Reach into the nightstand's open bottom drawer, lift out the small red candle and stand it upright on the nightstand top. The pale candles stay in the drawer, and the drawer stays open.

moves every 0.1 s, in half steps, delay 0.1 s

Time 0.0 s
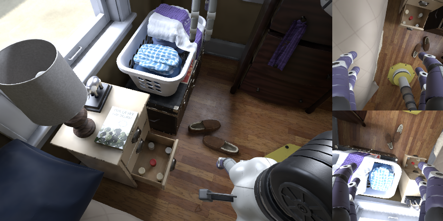C558 R537617441500600500488500401202t529383735i529616735m471616735r471384735e636583480 L543633261500600500512500599202t529617735i529383735m471383735r471617735e611567166

hold
R499500497
R493504490
R485510476501500503500e491494487
R475518458504500506500e487490481
R467522441506502507500e484490473
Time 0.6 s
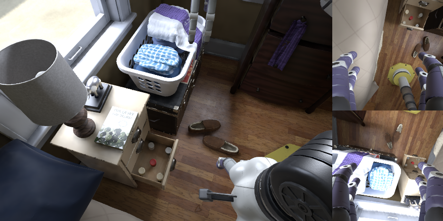C558 R535618439500600500488500401202t529383735i529616735m471616735r471384735e635583479 L543633261500600500512500599202t529617735i529383735m471383735r471617735e611567166

R461530427505502509500e478488466
R453540410504502511500e480488462
R451548401503500512500e479488460
R448554388504500515500e476484452
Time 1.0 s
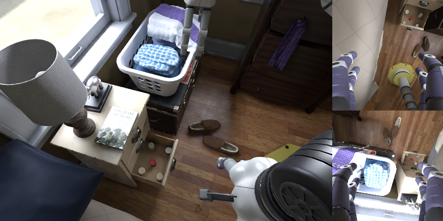C558 R527624424495600504486503401202t529383735i529616735m471616735r471384735e631580471 L544633261500600500512500599202t529617735i529383735m471383735r471617735e611566166

R449556380503500517500e477480448
R449564371502500519500e477482444
R453572371502500521500e478478442
R458580365500500520500e479478435
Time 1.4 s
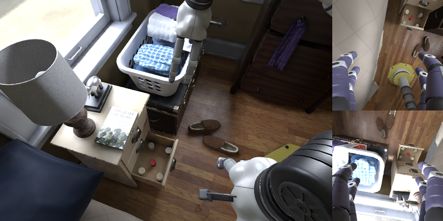C558 R516636400485599508485506401202t529383735i529616735m471616735r471384735e624576458 L543633261500600500512500599202t529617735i529383735m471383735r471617735e611566167

R464580367499498522500e480476434
R469582376497498521500e483478435
R476584384495498520500e487478437
R482584391496498518500e490480436
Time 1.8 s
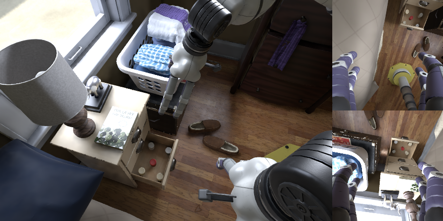C558 R507653373474596510484506402202t529383735i529616735m471616735r471384735e619571441 L543633261500600500512500599202t529617735i529383735m471383735r471617735e611566166

R485580403496496518500e492480439
R489576414494496517500e495480443
R494574422493496515500e498478442
R495570434494498513500e499484445
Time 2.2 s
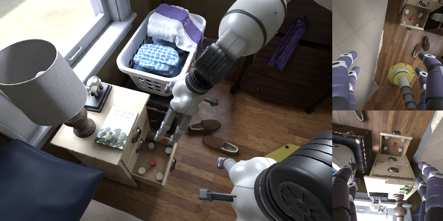C558 R503670352463592509484504401202t529383735i529617735m471616735r471384735e617568425 L544633261500600500512500599202t529617735i529383735m471383735r471617735e611566167

R496562446495498511500e500486447
R499552458496496509500e503484455
R500542467496496509500e504484462
R501534474495498506500e503488469
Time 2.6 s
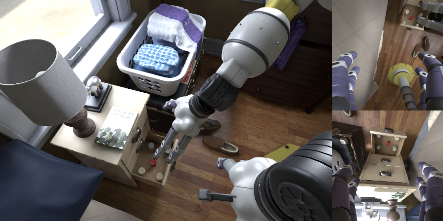C558 R501683340456590507485500401202t529383735i529617735m471617735r471384735e616565412 L543633261500600500512500599202t529617735i529383735m471383735r471617735e611567166

R500530480496498505500e502492472
R500520487e502494481
R501510492e500498489
R499506497499500502500
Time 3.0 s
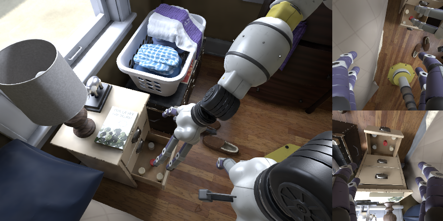C558 R501689336453588504486497401202t529383735i529617735m471616735r471384735e617563406 L543633261500600500512500599202t529617735i529383735m471383735r471617735e611567166

hold
hold
hold
hold
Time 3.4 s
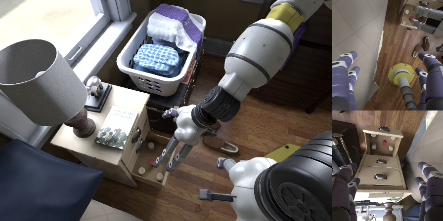C558 R501690335452588504486497401202t529383735i529616735m471616735r471383735e617563405 L543633261500600500512500599202t529617735i529383735m471383735r471617735e611567166

R502504501e493520521 L500498500
R500510500e485544537
R499518502e484554541
R498522499e484560539 Le499512502
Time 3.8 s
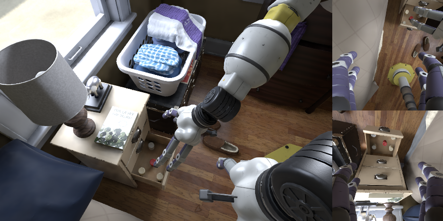C558 R501691335452588504486497401202t529383735i529616735m471616735r471383735e615567409 L544633261500600500512500599202t529617735i529383735m471383735r471617735e611567166

R499522497e484564539 Le498514504
R500530500e483570536 Le498516504
R500536500e484572535 Le498520505
R500538500e485576533 L500498500e498522505
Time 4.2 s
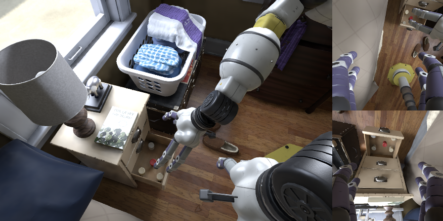C558 R501696335452588504486497401202t529383735i529616735m471616735r471383735e612580416 L543633261500600500512500599202t529617735i529383735m471383735r471617735e611570167

R500540500500500500500e484578530 Le495524506
R500542500e485580528 Le495522506
R500544500e486582526 Le495522506
R500548500e485582524 Le495524506
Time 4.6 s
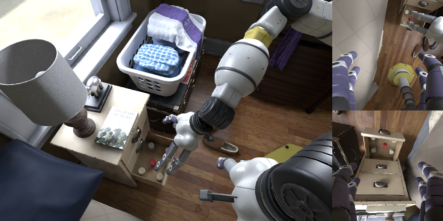C558 R501704335453588504486497401202t529383735i529617735m471617735r471384735e609596422 L543633261500600500512500599202t529617735i529383735m471383735r471617735e611575167

R500548500e486580522 Le494526508
R500542500e486578522 Le494526508
R501540498e486580520 Le494526508
R499542497500500500500e487576518 Le494526508
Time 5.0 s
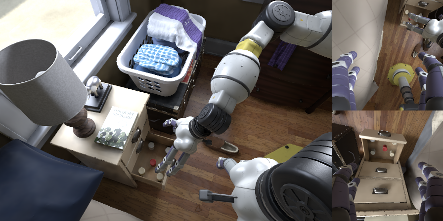C558 R501714335453588504486497401202t529383735i529616735m471616735r471383735e605614427 L544633261500600500512500599202t529617735i529383735m471383735r471617735e610580168

R498542499e485578518 Le491528509
R500542500e485580518 Le491528509
R500542500e485582518 Le491528509
R501536498e486578516 Le491528509
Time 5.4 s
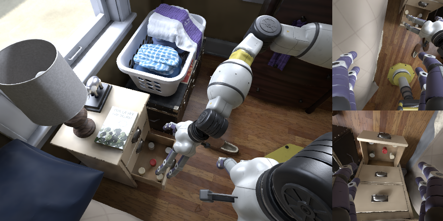C558 R501723335453588504486497401202t529383735i529616735m471616735r471383735e603630431 L543633261500600500512500599202t529617735i529383735m471383735r471617735e608586170

R500532500e487574514 L500500500e491528509
R500528500e488570512 Le491524509
R498524499e490562508 Le492520507
R498516499e493554506 Le495514506
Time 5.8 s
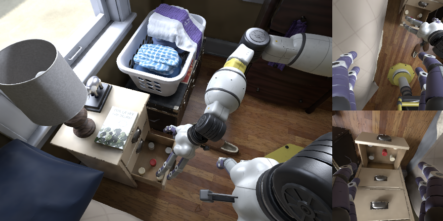C558 R502730335453588504486497401202t529383735i529616735m471616735r471383735e600646434 L543633261500600500512500599202t529617735i529383735m471383735r471617735e607592171

R500514500e496548505 L502502501
R500514500e497546503
Re499540502
R501502498
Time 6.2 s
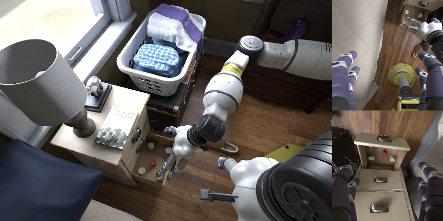C558 R501732335453588504486497401202t529383735i529616735m471616735r471383735e599656435 L544633261500600500512500599202t529617735i529383735m471383735r471617735e606595172

hold
hold
hold
R500502500499500502500
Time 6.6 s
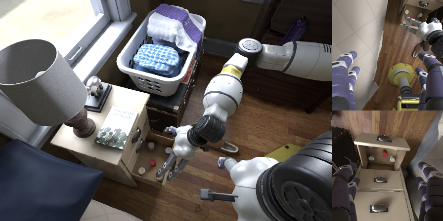C558 R501732335453588504486497401202t529383735i529617735m471616735r471384735e599659435 L544633261500600500512500599202t529617735i529383735m471383735r471617735e606594172

R496504500t500512500i500488500m500488500r500512500
R489514504
R482528505t500511500i500489500m500489500r500511500 L498502499
R479536508t500506499i500490499m500490499r500510499
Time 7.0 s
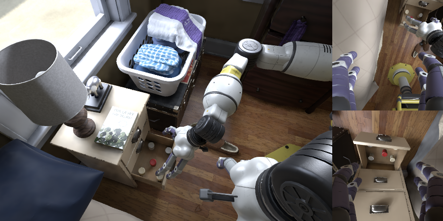C558 R500734335452588504486497401188t529393735i529607735m471607735r471393735e599660435 L544633261500600500512500599202t529617735i529383735m471383735r471617735e606594172

R476540509t500505500i500489500m500489500r500511500
R474540508t500505500i500489500m500489500r500511500
R474540508t500507500i500488500m500488500r500512500
R474542508t500508500i500489500m500489500r500511500
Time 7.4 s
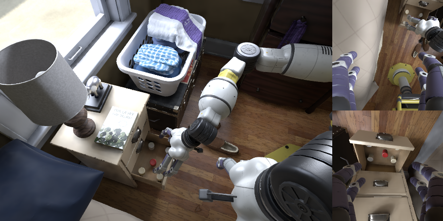C558 R495741337453588504486497401169t529400735i529594735m471594735r471406735e598664433 L543633261500600500512500599202t529617735i529383735m471383735r471617735e606595172

R476542509t500508500i500489500m500489500r500511500
R475542511t500508500i500488500m500488500r500512500
R479542508t500509500i500488500m500488500r500512500
R479546508t500509500i500488500m500488500r500512500
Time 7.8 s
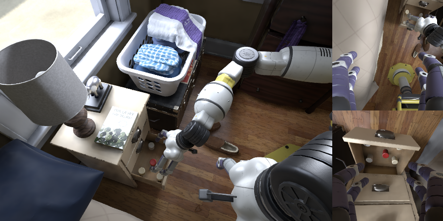C558 R490750339453588504486497401145t529410735i529581735m471581735r471419735e598669431 L543633261500600500512500599202t529617735i529383735m471383735r471617735e606595172

R480544506t500510500i500488500m500488500r500512500
R480542506t500510500i500488500m500488500r500512500e501518494
R480544506t500510500i500488500m500488500r500512500e501516492
R480544506t500510500i500488500m500488500r500512500
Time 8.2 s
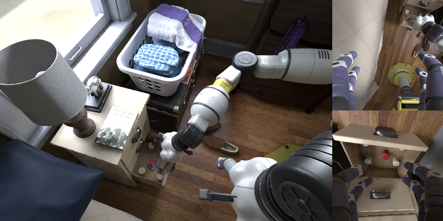C558 R485759340453588504486497401118t529423735i529566735m471566735r471434735e598674428 L544633261500600500512500599202t529617735i529383735m471383735r471617735e606595172

R478542505t500510500i500488500m500488500r500512500
R479542503t500511500i500488500m500488500r500512500
R477546503t500512500i500488500m500488500r500512500
R477544503t500512500i500488500m500488500r500512500
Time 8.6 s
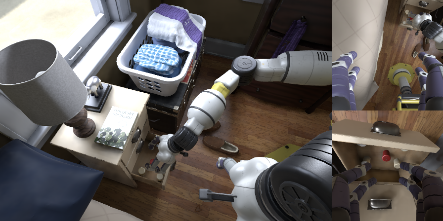C558 R481768341453588504486497401091t529435735i529552735m471552735r471448735e598678425 L543633261500600500512500599202t529617735i529383735m471383735r471617735e606595172

R475540502500500504500t500512500i500495500m500495500r500505500
R475542502t500512500i500495500m500495500r500505500
R477540503t500512500i500496500m500496500r500504500
R481530502t500502500i500498500m500498500r500502500
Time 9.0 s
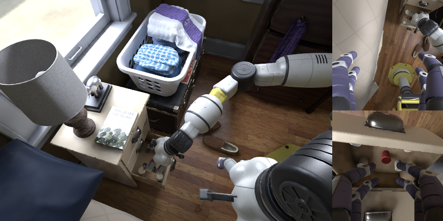C558 R476777341452588504486497401066t529451735i529542735m471542735r471458735e599684419 L544633261500600500512500599202t529617735i529383735m471383735r471617735e606595172

R488518501t500505499i500490498m500490498r500510498
R496508500t500505500i500499500m500499500r500501500
Rt500507499i500492498m500492498r500508498
Rt500503500i500503501m500503501r500497501
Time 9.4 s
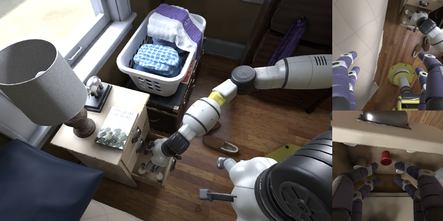C558 R473782342452588504486497401051t529458734i529535734m471535734r471465734e599686417 L543633261500600500512500599202t529617735i529383735m471383735r471617735e606595172

hold
Ri500505501m500495501r500505501
Rm500495501r500505501
Rm500495501r500505501
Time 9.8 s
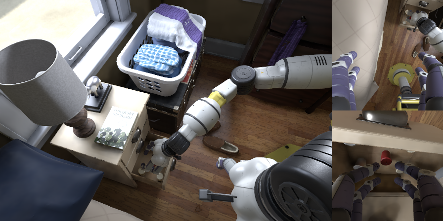C558 R473782342451587504486497401051t529461734i529537735m471536735r471464735e599686417 L543633261500600500512500599202t529617735i529383735m471383735r471617735e606595172

Rm500495501r500505501
Rm500495501r500505501
Rm500495501r500505501
Rm500495501r500505501
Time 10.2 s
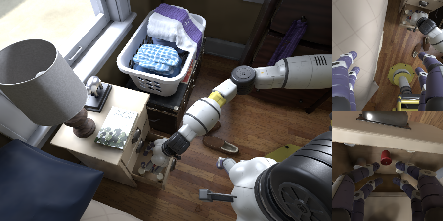C558 R473782342451587504486497401052t529461734i529539735m471529736r471471736e599686417 L543633261500600500512500599202t529617735i529383735m471383735r471617735e606595172

Rm500494500r500506500
Rm500493499r500507499
Rm500492499r500508499
Rm500492498r500508498
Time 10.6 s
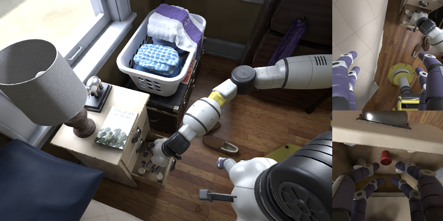C558 R473782342451587504486497401052t529461734i529539735m471522736r471478736e599686417 L543633261500600500512500599202t529617735i529383735m471383735r471617735e606595172

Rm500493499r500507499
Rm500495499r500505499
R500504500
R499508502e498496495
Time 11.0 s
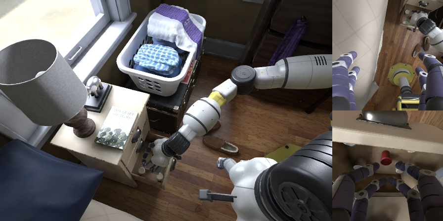C558 R473782342451587504486497401052t529461734i529539735m471514735r471486735e599686417 L543633261500600500512500599202t529617735i529383735m471383735r471617735e606595172

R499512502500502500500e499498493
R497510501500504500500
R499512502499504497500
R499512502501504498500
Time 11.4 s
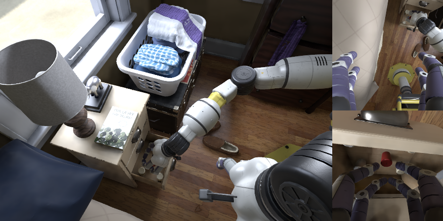C558 R472783342452587505485497401052t529461734i529539735m471513735r471487735e599686416 L544633261500600500512500599202t529617735i529383735m471383735r471617735e606594172

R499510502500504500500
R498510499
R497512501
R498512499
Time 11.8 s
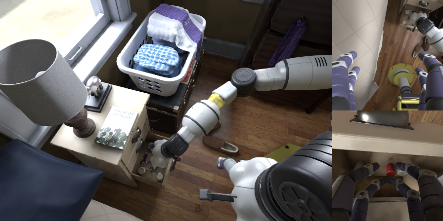C558 R472786343452588506482497402052t529461734i529539735m471513735r471487735e599688414 L543633261500600500512500599202t529617735i529383735m471383735r471617735e606595172

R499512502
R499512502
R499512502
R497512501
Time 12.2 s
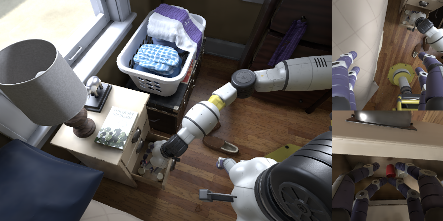C558 R472788343452588506482497402052t529461734i529539735m471513735r471487735e600689413 L543633261500600500512500599202t529617735i529383735m471383735r471617735e606595172

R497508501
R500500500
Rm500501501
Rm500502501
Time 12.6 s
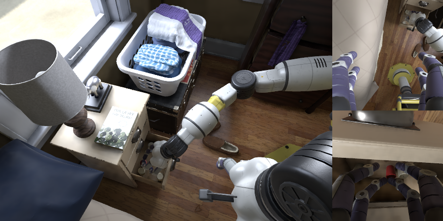C558 R471790343452588506482497402052t529461734i529539735m471512734r471487735e600690412 L544633261500600500512500599202t529617735i529383735m471383735r471617735e606595172

Rm500502501
Rm500502501
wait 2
R500498500m500502501
R503496499501496498500
R503492499502490496500m500501500
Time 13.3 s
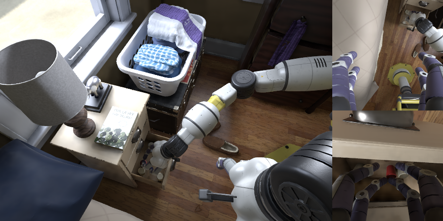C558 R472789343452588505482497402052t529461734i529539735m471514735r471487735e600690412 L543633261500600500512500599202t529617735i529383735m471383735r471617735e606595172

R504490500500484496500m500499499
R504492500501478494500
R504494500501474492500
R505496498502474490500
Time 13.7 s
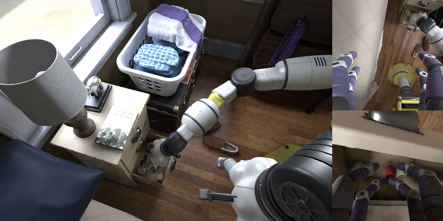C558 R473788342455589500496498400052t529461734i529539735m471513735r471487735e600689415 L543633261500600500512500599202t529617735i529383735m471383735r471617735e606595172

R504496500501478492500
R503498499501486494500
hold
R500500500
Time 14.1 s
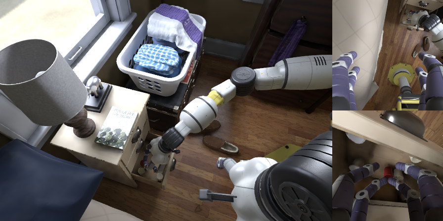C558 R474787342460591496509499400052t529461734i529539735m471513735r471487735e600688416 L543633261500600500512500599202t529617735i529383735m471383735r471617735e606595172

hold
Rt500503500i500497500m500504500r500496500
Rt500506503i500495501m500505499r500495499
Rt500506503m500505499r500495499
Rt500506502i500495501m500507500r500495499
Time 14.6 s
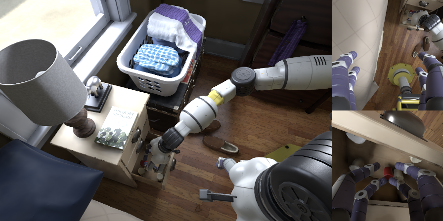C558 R474787342460592496509499400045t529465736i529536735m471517734r471484734e600688416 L543633261500600500512500599202t529617735i529383735m471383735r471617735e606595172

Rt500511500i500495501m500506501r500495499
Rt500512499i500495501r500495499
Rt500512499i500495501r500494500
Rt500512498i500494501r500492501
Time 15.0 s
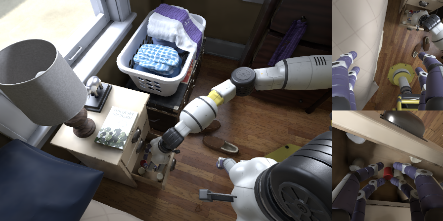C558 R474787342460592496509499400027t529478736i529531736m471523734r471478733e600688416 L543633261500600500512500599202t529617735i529383735m471383735r471617735e606595172

Ri500493500r500492501
Ri500492499r500492501
Ri500491499r500492501
Ri500491499r500492501
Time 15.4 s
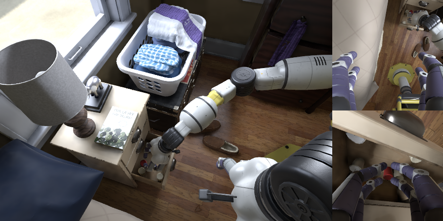C558 R474787342460592496509499400010t529487735i529523736m471523735r471469734e600688416 L543633261500600500512500599202t529617735i529383735m471383735r471617735e606595172

Ri500492498r500492500
Rr500492500
R500504500500496500500i500497499r500492500
R498508499500490500500r500491500
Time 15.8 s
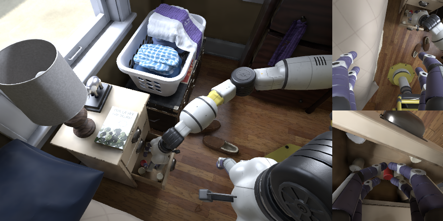C558 R474787342460592496509499400001t529487735i529514735m471523735r471460734e600688416 L543633261500600500512500599202t529617735i529383735m471383735r471617735e606595172

R498512499500486500500r500491500
R498512499500486500500r500492500
R498512499499486502500
R496510498499486502500
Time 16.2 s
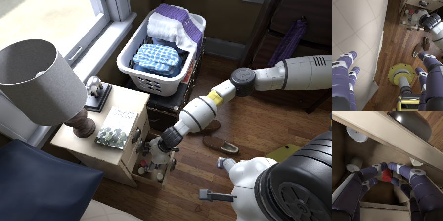C558 R473789342461592492519499402000t529487735i529513735m471523735r471450734e600689416 L543633261500600500512500599202t529617735i529383735m471383735r471617735e606595172

R496510498500486500500
R496510498500486500500
R496510498501486503500
R496512498501486503500
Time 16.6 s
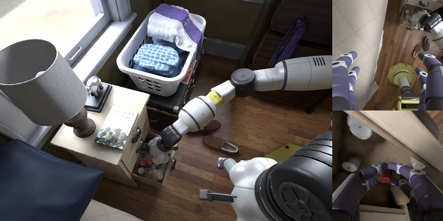C558 R473792341462592488529500404000t529487735i529513735m471523735r471448734e600691416 L544633261500600500512500599202t529617735i529383735m471383735r471617735e606595172

R496512498500486500500
R496512498500488500500
R500500500500500500500
R502494501500502500500r500499501
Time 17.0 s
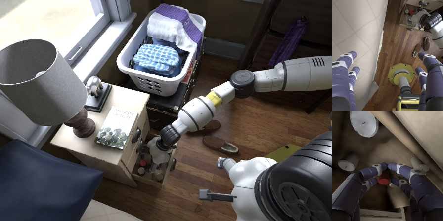C558 R472794340462591485537500407000t529487735i529513735m471523735r471449734e601693416 L543633261500600500512500599202t529617735i529383735m471383735r471617735e606595172

hold
Rr500499500
hold
Rr500500499
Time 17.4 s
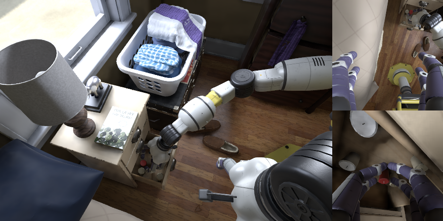C558 R472793341462591485536500407000t529487735i529513735m471523735r471448735e601693417 L543633261500600500512500599202t529617735i529383735m471383735r471617735e606595172

Rr500500499
R499502502
R499506502r500499499
R497508501500498500500r500497500
R498508499r500497501
R497506497500498500500r500499501
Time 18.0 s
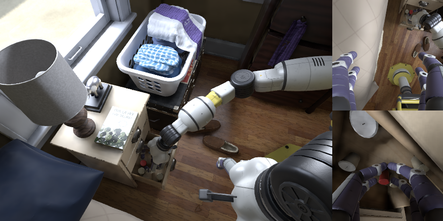C558 R472794341462591485536500407000t529487735i529513735m471523735r471448734e601693416 L543633261500600500512500599202t529617735i529383735m471383735r471617735e606595172

R497504497500498500500r500501501
Rr500502500
R498502499t500499500
hold
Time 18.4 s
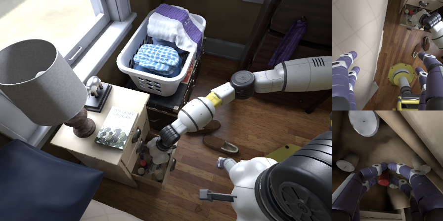C558 R472795340462591485538500407000t529488735i529513735m471523735r471448735e601693415 L544633261500600500512500599202t529617735i529383735m471383735r471617735e606595172

Rt500498500i500499500
Rm500498500r500503500
Rt500498501m500489497r500507501
Rt500499501
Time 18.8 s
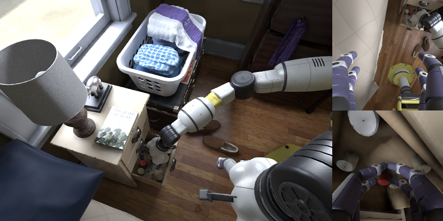C558 R472795340462591485538500407000t529487734i529512734m471522735r471449735e601693414 L543633261500600500512500599202t529617735i529383735m471383735r471617735e606595172

Rt500500501i500501500m500489496r500508500
Ri500501501m500489496r500509500
Rt500501501i500501500m500489495
Rm500489495r500509499
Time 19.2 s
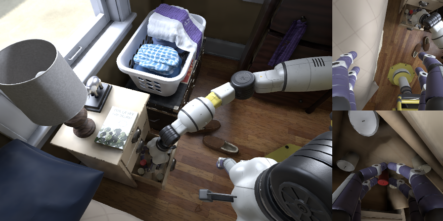C558 R472795340462591485538500407000t529487735i529513735m471514732r471453736e601693414 L543633261500600500512500599202t529617735i529383735m471383735r471617735e606595172

Rm500489495
Rt500499499m500489495
hold
hold
Rm500491497
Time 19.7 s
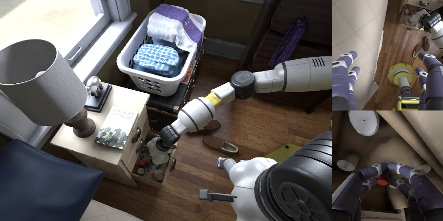C558 R472795340462591485538501407000t529487734i529513735m471513731r471452736e601693414 L543633261500600500512500599202t529617735i529383735m471383735r471617735e606595172

R500502500498498499500
hold
Rm500490496
Rm500489495
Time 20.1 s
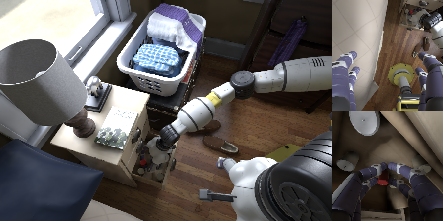C558 R471795340462591484538500408001t529487734i529513734m471513732r471452736e601694415 L543633261500600500512500599202t529617735i529383735m471383735r471617735e606595172

R502498501500504500500
R504492502500510500500
R505486502500514500500
R507478503500518500500
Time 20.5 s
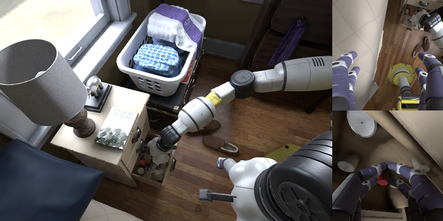C558 R472794341461591486534500406001t529487734i529513734m471512731r471452736e601693416 L543633261500600500512500599202t529617735i529383735m471383735r471617735e606595172

R508476506499520497500
R509476504499518497500
R507480503501514498500
R505484502501512498500
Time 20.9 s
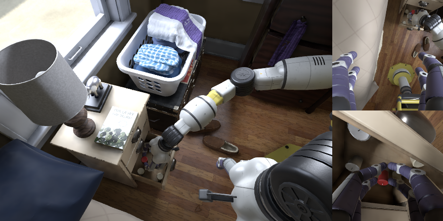C558 R474789342460591491521500402001t529487734i529513734m471512731r471452736e601691418 L543633261500600500512500599202t529617735i529383735m471383735r471617735e606595172

R503490499
R501496498500502500500
R500500500
hold
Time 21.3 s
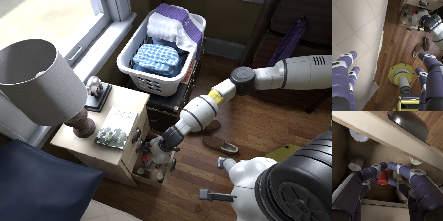C558 R474787342460591493516500401001t529487734i529513734m471512731r471452736e600690418 L543633261500600500512500599202t529617735i529383735m471383735r471617735e606595172

hold
R502492501500504500500
R505482502500510500500
R514464504500516500500e496476514
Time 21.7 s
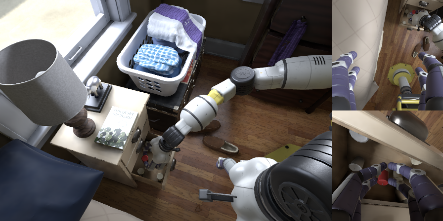C558 R474786342460591494514500401001t529487734i529513734m471512731r471452736e600689419 L543633261500600500512500599202t529617735i529383735m471383735r471617735e606595172

R520448505500518500500e494466519
R530430507501518498500e495460531
R539418507501512498500e496456538
R550410505502506496500e499454546
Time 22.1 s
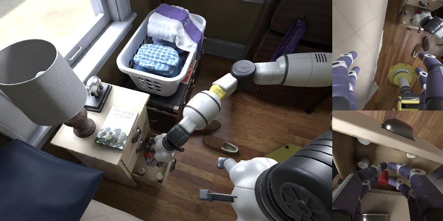C558 R479774343458591499502500400001t529487734i529513734m471512731r471452736e599683424 L543633261500600500512500599202t529617735i529383735m471383735r471617735e606595172

R556404503e502452549
R563410502500500496500e503454547
R565414501e504454544
R559406505e504450539
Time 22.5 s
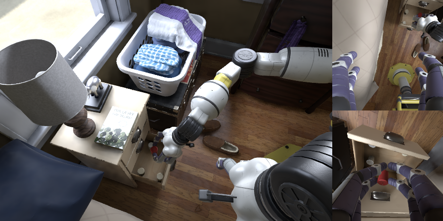C558 R490758344458591500500500400001t529487734i529513734m471512731r471452736e600674435 L543633261500600500512500599202t529617735i529383735m471383735r471617735e606595172

R549400509502500495500e503448528
R535398514e502446521
R520396518502500495500e500442513
R510390522504500495500e501438507
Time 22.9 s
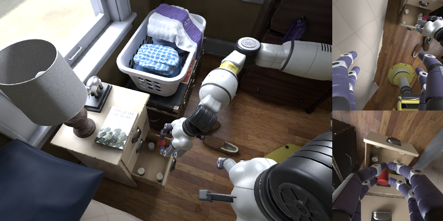C558 R501734346458591501500501400001t529487734i529513734m471512731r471452736e601664444 L543633261500600500512500599202t529617735i529383735m471383735r471617735e606595172

R507390523504500495500e501438503
R505390522506500496500e501438498
R504390524e503438499
R504392524505500498500e504438500
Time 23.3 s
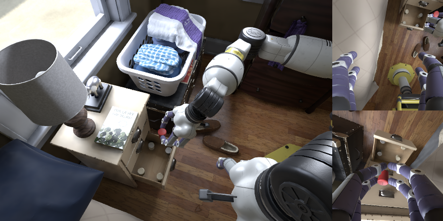C558 R503712351459591503500504400001t529487734i529513734m471512731r471452736e602651446 L544633261500600500512500599202t529617735i529383735m471383735r471617735e606595172

R502390525504500500500e505438498
R498390528506500501500e506440496
R491394533505500498500e506442492
R478398538505500498500e507444490
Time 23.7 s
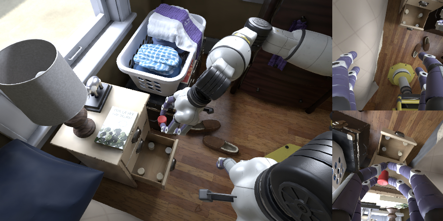C558 R503689357459591506501506400001t529487734i529513734m471512731r471452736e603639447 L543633261500600500512500599202t529617735i529383735m471383735r471617735e606595172

R466404546504500500500e507448490
R450428552e502462486
R429452560e500476485
R415478560e495490478
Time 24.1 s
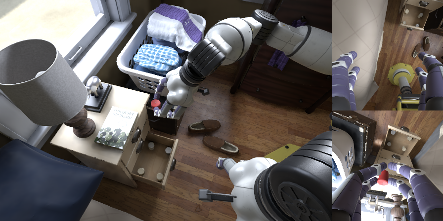C558 R495671367460591507501508400001t529487734i529513734m471512731r471452736e605629445 L543633261500600500512500599202t529617735i529383735m471383735r471617735e606595172

R408498562503502503500e493498473
R416514554
R426520548
R447522531
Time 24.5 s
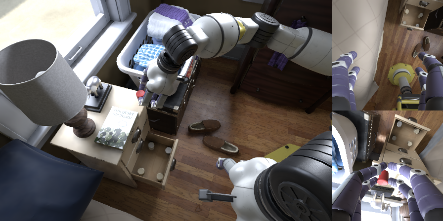C558 R477671379462592507501508400001t529487734i529513734m471512731r471452736e603628437 L543633261500600500512500599202t529617735i529383735m471383735r471617735e606594172

R465526519
R481526507
R489526504
R495518502
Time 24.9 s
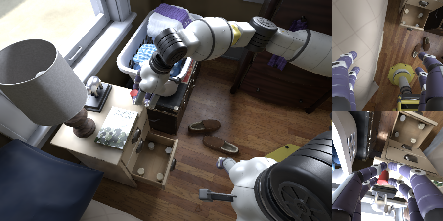C558 R471676383460591508500509400001t529487734i529513734m471512731r471452736e601631434 L543633261500600500512500599202t529617735i529383735m471383735r471617735e606594172

hold
hold
Rm500491497
hold
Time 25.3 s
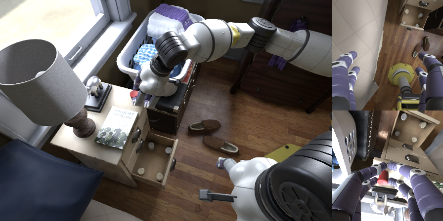C558 R470678383459591509500510400001t529487734i529513734m471512731r471452736e601632435 L544633261500600500512500599202t529617735i529383735m471383735r471617735e606594172

R500502500m500490496
R500502500m500489495
R500502500
R500504500t500501501m500489495
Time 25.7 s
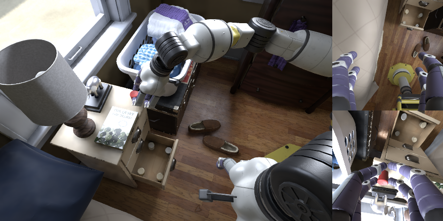C558 R470678383459591509500510400001t529487734i529513734m471512732r471452737e601632436 L543633261500600500512500599202t529617735i529383735m471383735r471617735e606594172

R500500500
Rm500491497
Rm500490496
Rt500499499
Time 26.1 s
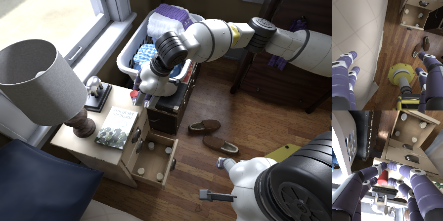C558 R470678383459591509500510400000t529488735i529513734m471512732r471452737e601632435 L543633261500600500512500599202t529617735i529383735m471383735r471617735e606594172

Rm500489495
Rt501498498
Rm500505499r500491500
Rt501500500r500490500
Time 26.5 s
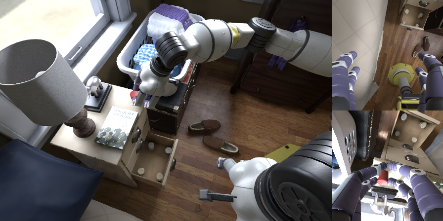C558 R470678383459591509500510400001t530486734i529513734m471512731r471451737e601632435 L543633261500600500512500599202t529617735i529383735m471383735r471617735e606595172

Rt500501501r500490500
Rt499501501m500507500r500493500
Rt499501501m500509502r500499499
Rt499501501m500508502r500502499
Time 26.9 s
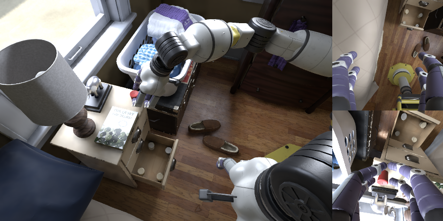C558 R470678383459591509500510400001t530487734i529513734m471519730r471441736e601632436 L543633261500600500512500599202t529617735i529383735m471383735r471617735e606594172

Rm500505502
hold
Rm500501501
Rt500499499
Rt501499499
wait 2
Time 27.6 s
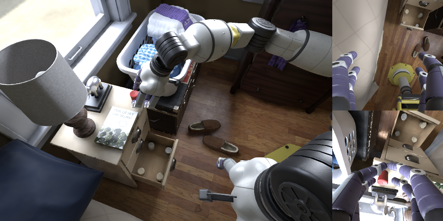C558 R470678383459591509500510400000t530487734i529513734m471526733r471443736e601632435 L543633261500600500512500599202t529617735i529383735m471383735r471617735e606595172

R506492501t500500501
R513482500
R522468499m500500501
R531462499r500500499
R546456501
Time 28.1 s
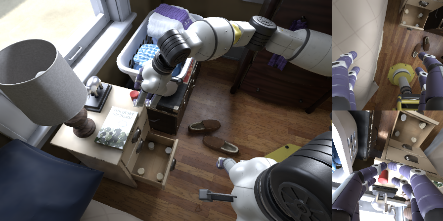C558 R473675383459591509500510400001t530487735i529513734m471526733r471443736e602631438 L543633261500600500512500599202t529617735i529383735m471383735r471617735e606594172

R559450500
R572444502
R574448501e524470544
R567458502
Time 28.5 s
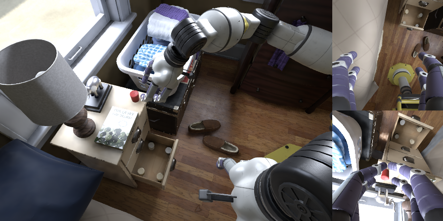C558 R482666383458590509500510400001t530487735i529513734m471526734r471443735e606627446 L543633261500600500512500599202t529617735i529383735m471383735r471617735e606595172

R552466502
R538476500
R526484501
R513492500
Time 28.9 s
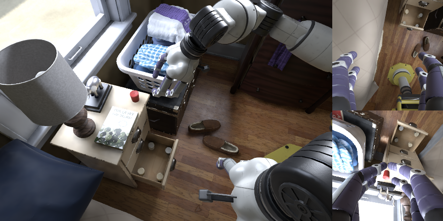C558 R495657383457590509500510400000t530487735i529513734m471526734r471443735e610623454 L543633261500600500512500599202t529617735i529383735m471383735r471617735e606594172

hold
hold
hold
Rt500485500i500515500m500502500r500529500
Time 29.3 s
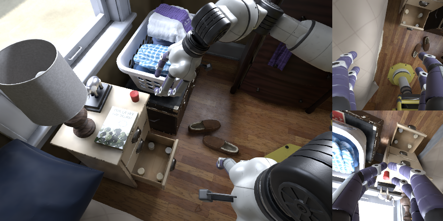C558 R498656383459591509500509400000t530487735i529513734m471526734r471443735e610623453 L543633261500600500512500599202t529617735i529383735m471383735r471617735e606594172

Rt500479499i500527500m500514500r500517500
R500500500t500478499i500526500m500515500r500511499
Rt500484500r500498499
hold
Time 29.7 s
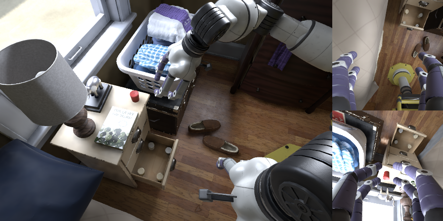C558 R498656383459591509500509400041t530468734i529535735m471536734r471461735e610622453 L543633261500600500512500599202t529617735i529383735m471383735r471617735e606594172

hold
hold
hold
hold
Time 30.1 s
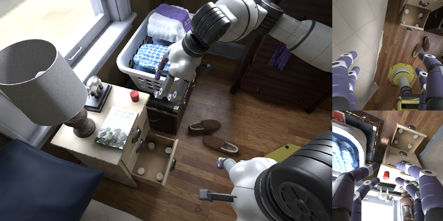C558 R498656383459591509500509400056t530459735i529541735m471541734r471459734e610622453 L543633261500600500512500599202t529617735i529383735m471383735r471617735e606594172

hold
hold
hold
hold
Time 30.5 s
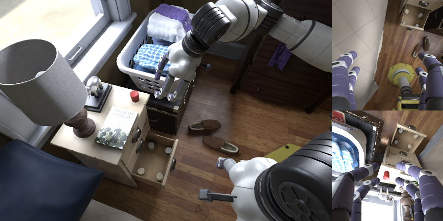C558 R498656383459591509500509400056t530459735i529541735m471541734r471459734e610622453 L543633261500600500512500599202t529617735i529383735m471383735r471617735e606594172

hold
hold
hold
hold
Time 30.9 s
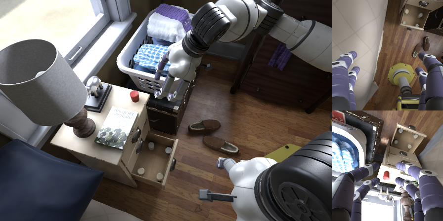C558 R498656383459591509500509400056t530459735i529541735m471541734r471459734e610622453 L543633261500600500512500599202t529617735i529383735m471383735r471617735e606594172

done
